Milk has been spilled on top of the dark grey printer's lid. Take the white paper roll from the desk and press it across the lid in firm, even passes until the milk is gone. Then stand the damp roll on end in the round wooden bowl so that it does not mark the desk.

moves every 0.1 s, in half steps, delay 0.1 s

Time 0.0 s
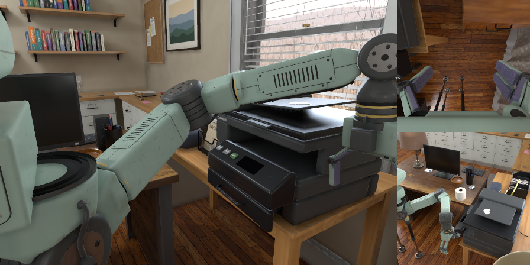C516 R577559353508600498550494414120e494523391

hold
R491498504500498500500
R478494514503494500500
R454488529506488501500
R433482541507484502500
R416480551507482502500
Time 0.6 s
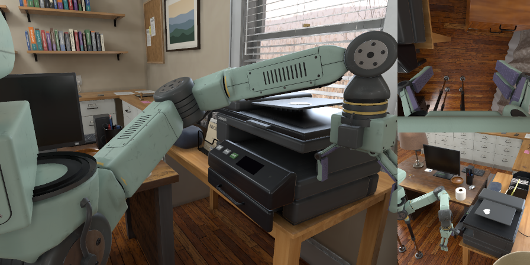C516 R568557358507600502556497417120e485521394

R409478556510482503500
R406478558510480503500
R405480559510480503500
R406482561508480501500
R406482561508480501500e406500508
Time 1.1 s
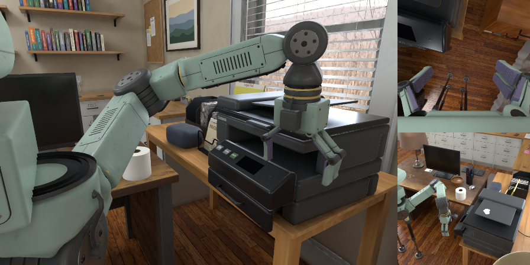C516 R545552373506599511570504428120e461517398

R404482562510480503500
R407484563510480503500
R407486563510480500500
R405488564510480500500
R407490565510480500500e396486468
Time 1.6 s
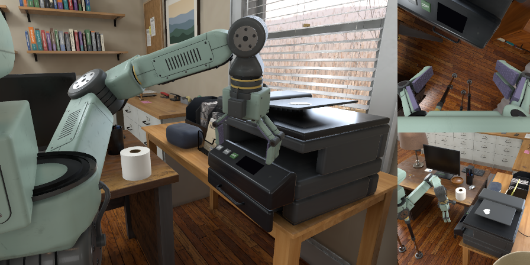C516 R520548389504598520581509442120e436518397

R408492567510480500500e397486463
R409492566510482500500
R411496567509482498500
R409500569510480497500e415506457
R407502570510480497500e413496445
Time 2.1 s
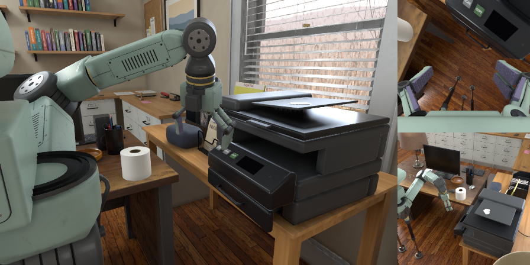C516 R497546406502596529590511458120e411519388

R412504569512482499500
R413508573510482497500
R414512575510482497500
R415516577512480496500
R418520577512480496500
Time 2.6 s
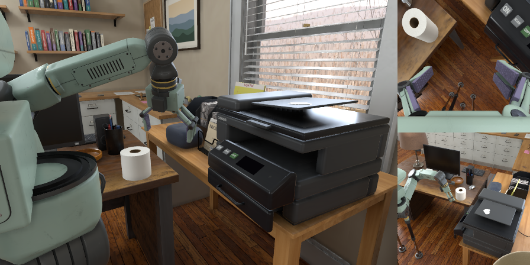C516 R474549425499593537596511474120e394524378

R421524575511482494500
R424526575511482494500
R423528578514482495500
R426532578514482495500
R426538578512482493500
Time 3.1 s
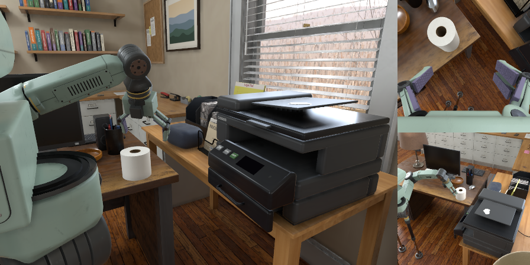C516 R454555445497589546599508491120e385533371

R433546581512482493500
R440554580512484493500
R454560575512484493500
R465564569511486494500
R478560557509490496500
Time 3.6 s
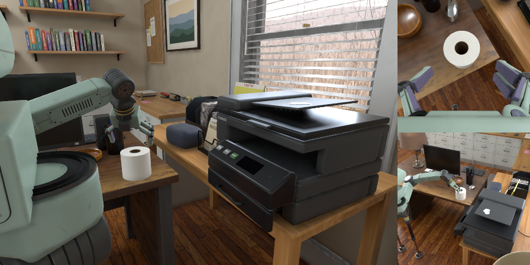C516 R440569464495585553600502507120e381544371

R489548541508494497500
R497528522
R502512509502498499500
hold
hold
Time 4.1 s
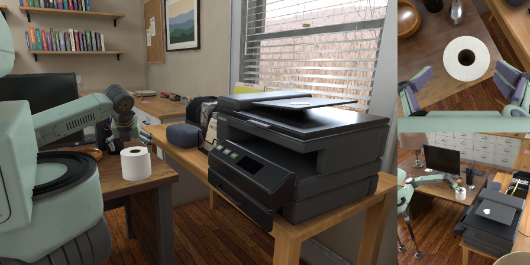C516 R438576470494583555599500510120e382548372

hold
hold
R505510506
R506524515500502500500
R505536524
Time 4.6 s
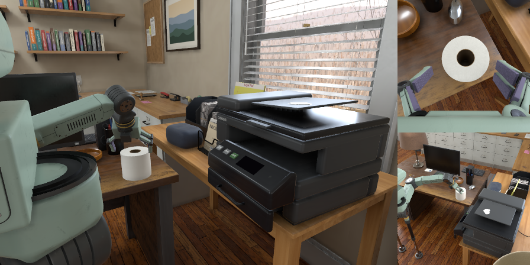C516 R439579471495583555600500509120e383550373

R500542527
R499542528
R499538526
R497534522
R497530520
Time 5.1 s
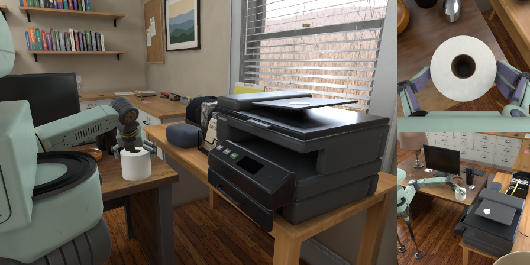C516 R439589478495583555600500509120e385555376

R498516511
hold
hold
R500500500500500500464
hold
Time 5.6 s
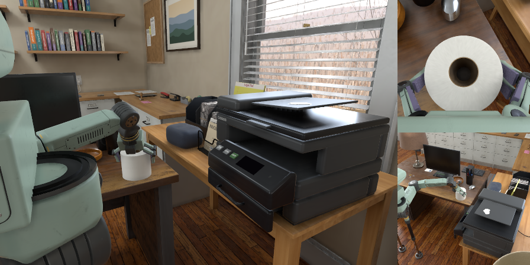C516 R438591480495583555600500509119e385556376

hold
hold
R500502500
hold
hold
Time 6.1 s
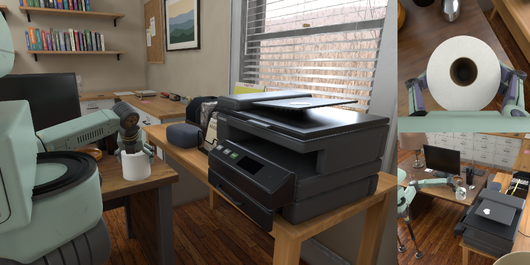C516 R438591480495583555600500509104e385556376

hold
hold
hold
hold
hold
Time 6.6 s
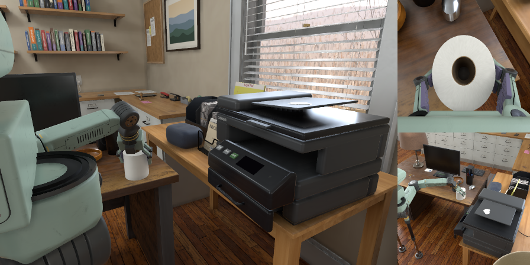C516 R438590479495583555600500509091e385555376

R501486502500500500492
R501464502
R509430498
R520406493
R539396488500502500500
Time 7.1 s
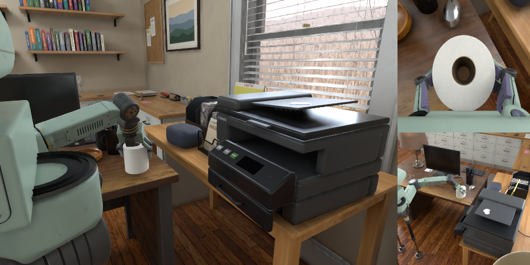C516 R440578479495583556600500509091e387549378

R552398483501504502500
R563400480503506500500
R567404479503508500500
R567406479504508499500
R567408479504508499500
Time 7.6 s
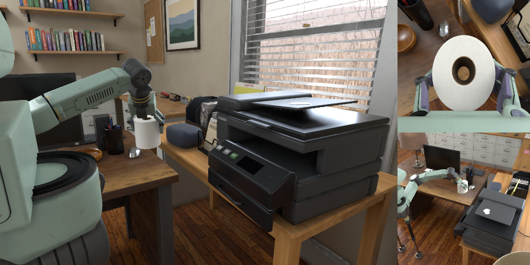C516 R456553474498582558600500504091e394535382

R567406479503506500500
R569406478503506500500
R570402477503508500500
R569406478503508500500
R572406479504508499500e559454515
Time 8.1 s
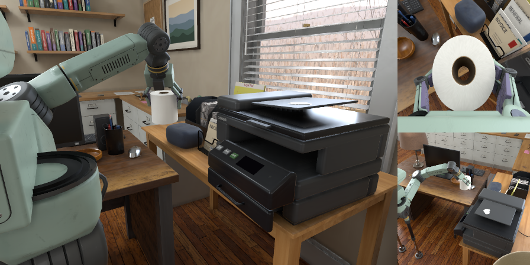C516 R473528468502581559600500497091e406520386

R573412477504508499500e568472527
R578424477503512500500e568488531
R582434476503516500500e571494531
R582450476500526500500e562492523
R583460477500534500500e552492516
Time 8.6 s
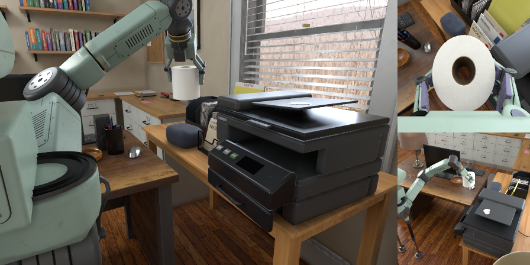C516 R494510462510580560599500484091e424516393

R586470475498540501500
R589480475498540501500
R589488475497540500500
R586494475497538500500
R572498479500532500500
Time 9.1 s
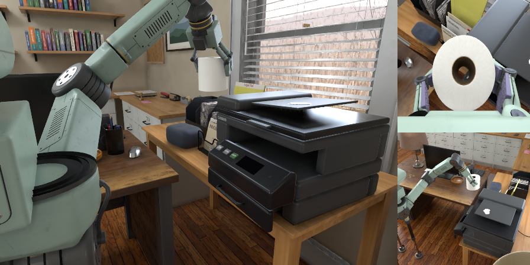C516 R516505456529581551587500451091e436514396

R554500485500524500500
R527500492
R509498498499504498500
R500498500
hold
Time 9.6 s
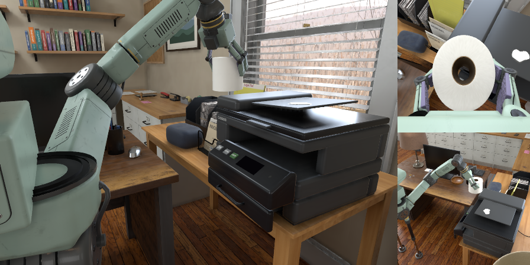C516 R523505454534581547581500442091e440515396

R502500499
R514500495
R531498492498502501500
R559498485497502500500
R578498481496502498500
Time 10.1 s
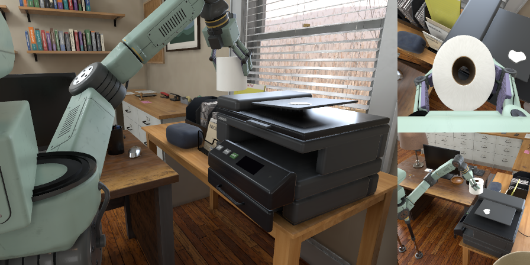C516 R529505452535582546581499441091e445513397

R595498476496504498500
R600496473494504499500
R604496472494504499500
R602496473496504498500
R601502474496504498500
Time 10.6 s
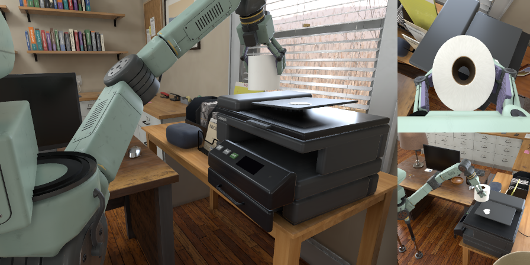C516 R555504446537584540579495438091e467509393

R596508475496502498500
R576524481
R555540483
R537552490
R528552491
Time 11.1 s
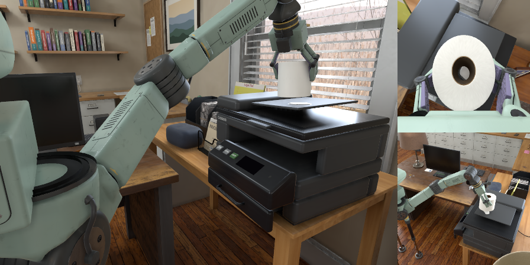C516 R573512441537584539578494438091e480511391

R514534495
R503514498
hold
hold
hold
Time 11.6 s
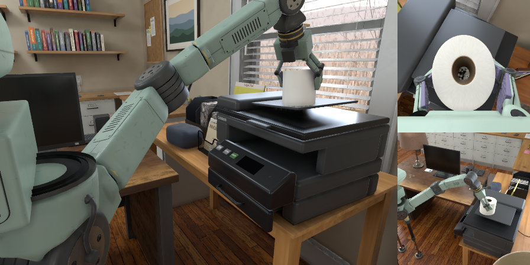C516 R574515440538584539578494438091e480513392

hold
hold
R492510496
R479510488
R464510482
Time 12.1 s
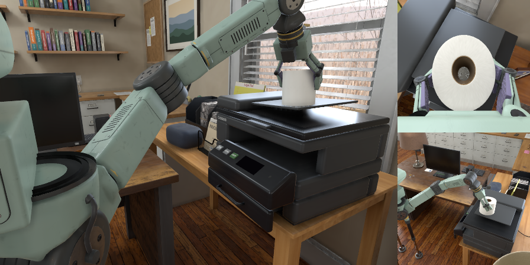C516 R573515439538584540578494438091e477514393

R454510479
R464510485
R484510495
R514510509
R540510523497500502500
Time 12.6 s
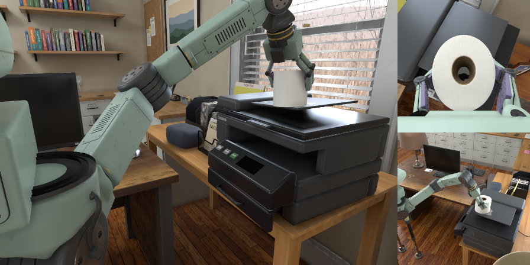C516 R567515436538584539578494438091e471514395

R557510529
R564510532
R554510535
R537512540
R512512546
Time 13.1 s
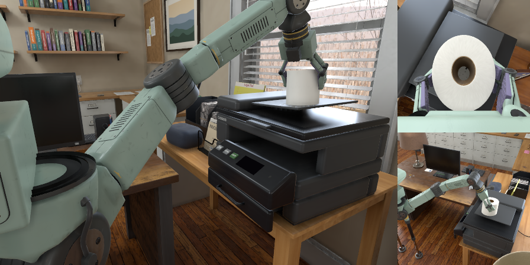C516 R580515444537585538578494438091e488512388

R490514553
R470514550
R458512534
R447512513
R441512492
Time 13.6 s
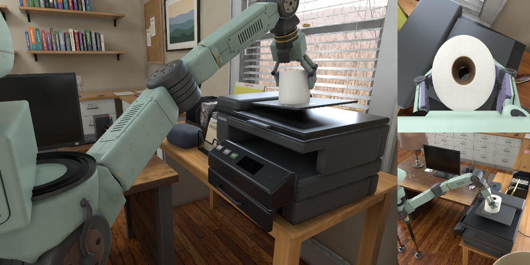C516 R573516452538584539578494438091e483513391

R438510477
R437510473
R444512475
R454512479
R472512489
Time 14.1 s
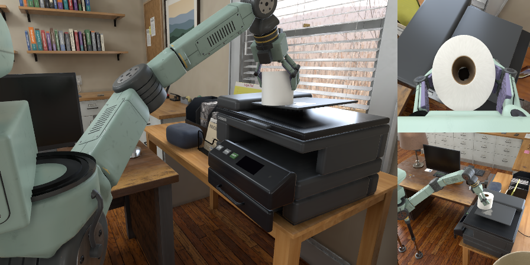C516 R559516446539583540578494437091e464515397

hold
hold
R497490502
R489476506495498504500
R464458512498490504500
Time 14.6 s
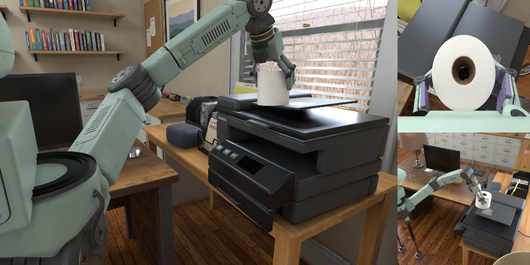C516 R557514446537585538578494438091e464514396

R433454518502482503500
R405466527506474501500
R393486528506472501500
R389498529504472502500
R387500530504472502500
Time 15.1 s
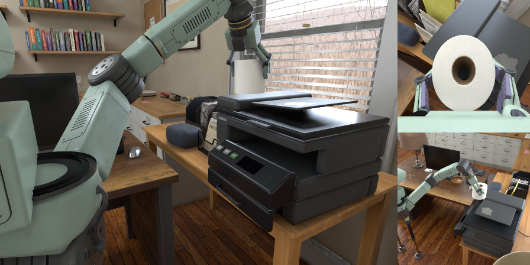C516 R534507452527584548589497455091e449509395

R389502529504474502500e429510499
R390504527504474502500e441524505
R389508529502472503500e442526503
R392512529502472503500
R392520529504472502500
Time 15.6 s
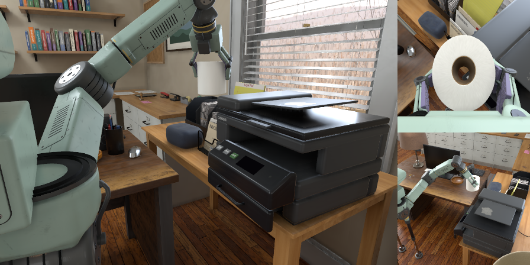C516 R505509459513582556598499478091e432514395

R392528529504472502500
R393536531503474500500e430516480
R397542530501478502500e433520481
R399548529501480502500e437526483
R403552528500480500500
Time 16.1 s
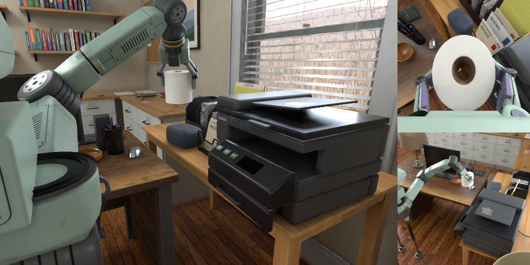C516 R478518467500580559600500499091e415519390

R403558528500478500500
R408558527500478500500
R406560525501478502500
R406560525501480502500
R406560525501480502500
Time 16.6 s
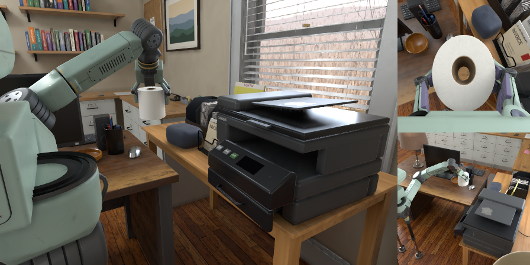C516 R454534474488580559598500519091e401529386

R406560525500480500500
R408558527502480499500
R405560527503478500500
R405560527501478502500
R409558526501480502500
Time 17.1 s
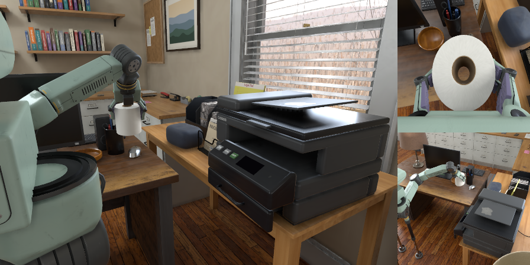C516 R429549481478579556593500536089e392537381

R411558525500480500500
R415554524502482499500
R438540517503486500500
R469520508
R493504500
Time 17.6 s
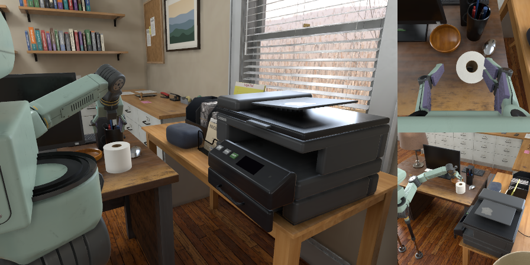C516 R412561486470579554587500549083e388543379

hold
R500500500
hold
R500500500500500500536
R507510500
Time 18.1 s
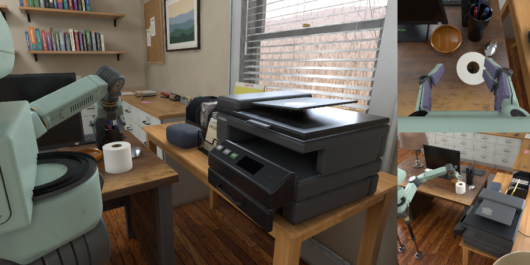C516 R412561486470579554587500549083e388543379

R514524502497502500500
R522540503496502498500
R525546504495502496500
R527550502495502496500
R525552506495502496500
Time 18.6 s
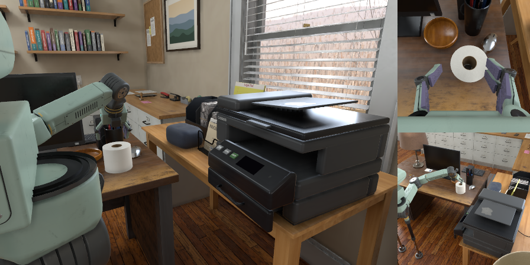C516 R417570486472581552588500547098e390547381

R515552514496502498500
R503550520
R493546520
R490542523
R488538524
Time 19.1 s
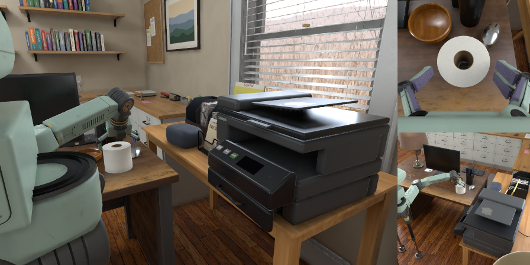C516 R418582491473582550588500547119e392553383

R488538524
R488534521
R490530517500500500465
R494520512
hold
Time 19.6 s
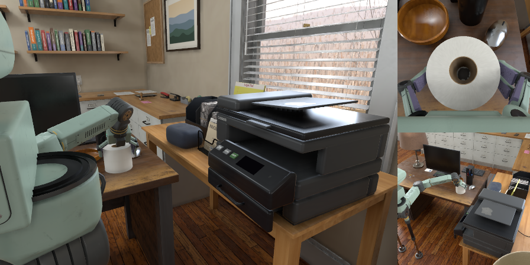C516 R415591496473583550588500547112e394557385

R498502501
hold
hold
hold
hold
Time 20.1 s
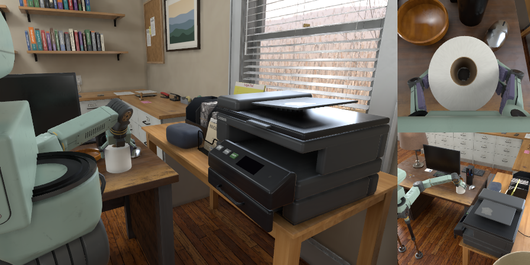C516 R415590496474582550589500546098e394557385

hold
hold
hold
R500494503
R498478501500500500492
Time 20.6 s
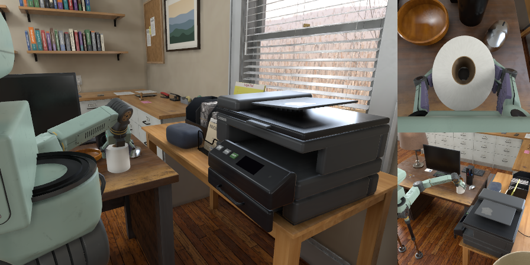C516 R415590496474582550588500547091e394557385

R496452501
R488432497503500500500
R478426497509498506500
R468432494517496510500
R472450493517496510500
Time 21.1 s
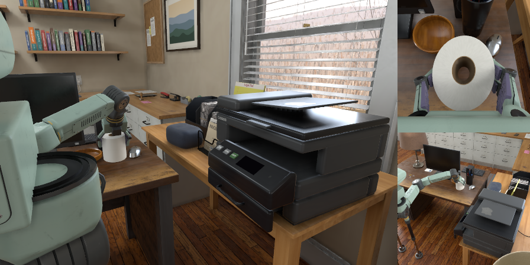C516 R411575495470578555588500548091e392550383

R476466495513496508500
R487484500
R496494501
hold
hold
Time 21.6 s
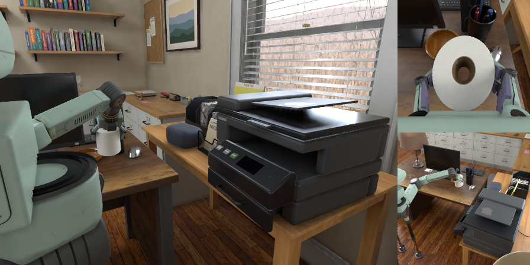C516 R408571495467574559587500549091e389549381

R484498505509498506500
R466496511518496511500
R448494514526494515500
R440492517529494518500
R435492517531492522500
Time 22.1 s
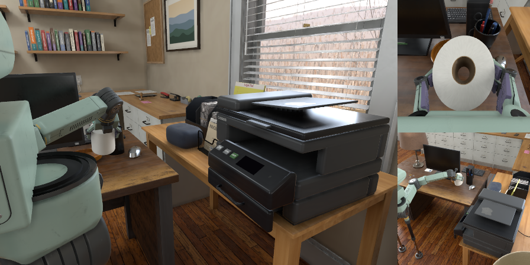C516 R398569498457560568585501553091e385551377

R436494518531492522500
R436494518533492520500
R437498520532494519500e484516482
R446506518521496514500e489498486
R456516515510498507500e495496496
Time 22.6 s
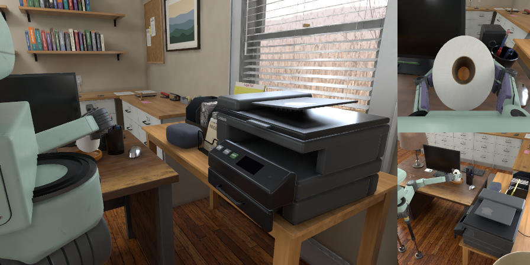C516 R383569503445533577582500558091e382555372

R472528513
R487540510
R496540505
R500536503499500498500e502502503
R500526500488500491500e502470506
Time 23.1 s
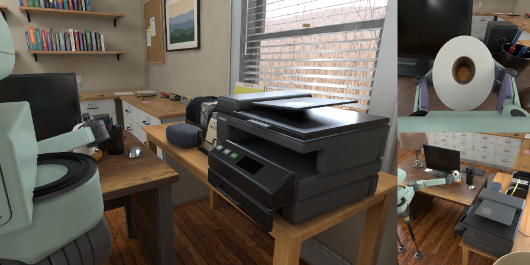C516 R379578505445532577581500558091e382558372

R499516498475500484500
R499512498469500478500
R500514500468500477500
R500512503469500478500
R498512504470500477500
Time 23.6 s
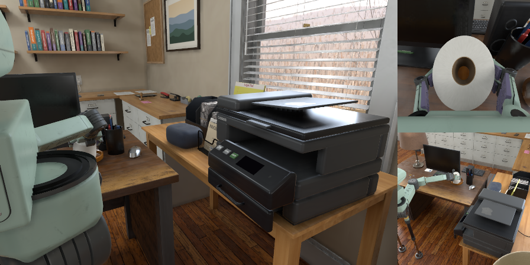C516 R378582505453559566581500558091e386550377

R496510505472500479500
R493512508473500480500
R489512516475500484500
R486516521479500486500
R486518521486498491500
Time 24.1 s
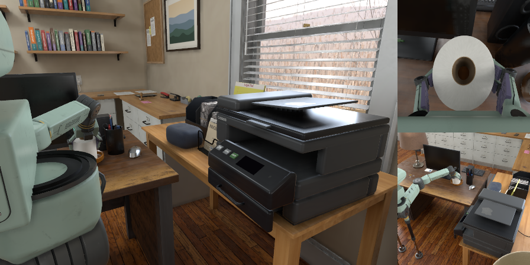C516 R376585508465580549582500558091e398548388

R488518514492498493500
R493512508
hold
hold
R498502501500500500529
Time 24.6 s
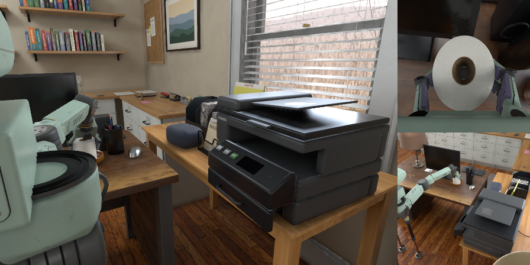C516 R375588510467582546581500558091e405548393

hold
hold
hold
hold
hold
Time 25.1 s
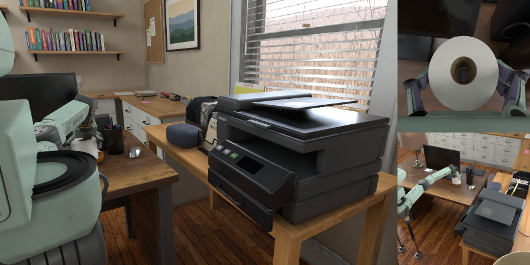C516 R375588510467582546581500558118e405548393

hold
hold
R502498499
R506488491
R511472484
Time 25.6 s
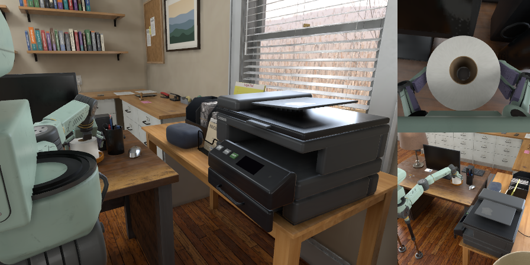C516 R375588510467582546581500558120e404548392

R516456475
R523444468
R529432458
R534422452
R537422450
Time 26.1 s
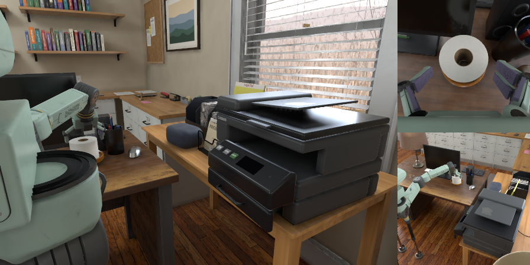C516 R382572501467582547581500558120e394541384

R534428452
R527446462
R518462474
R510482487
hold
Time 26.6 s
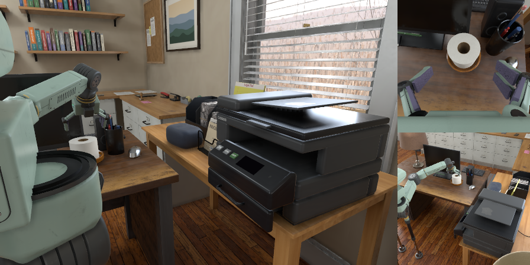C516 R388560492467582547581500558120e390534378

hold
hold
hold
hold
hold
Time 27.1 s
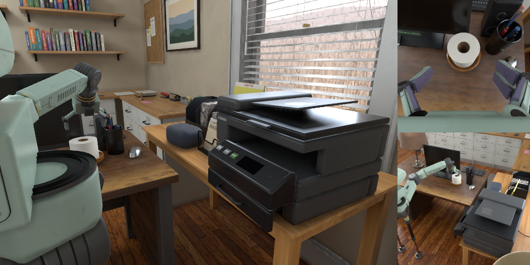C516 R388560492467582546581500558120e391534379

hold
hold
hold
hold
hold
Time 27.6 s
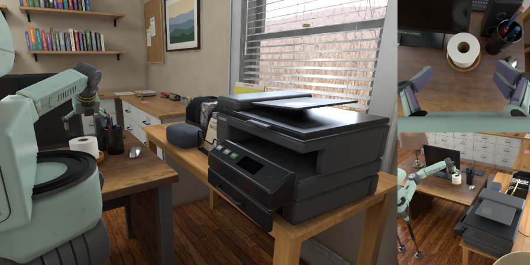C516 R388560492467582546581500558120e391534379

hold
hold
hold
hold
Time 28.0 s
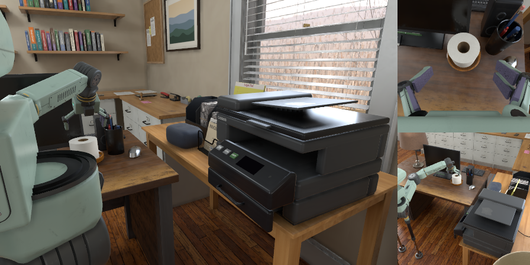C516 R388560492467582546581500558120e391534379

hold
hold
hold
hold
hold
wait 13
done
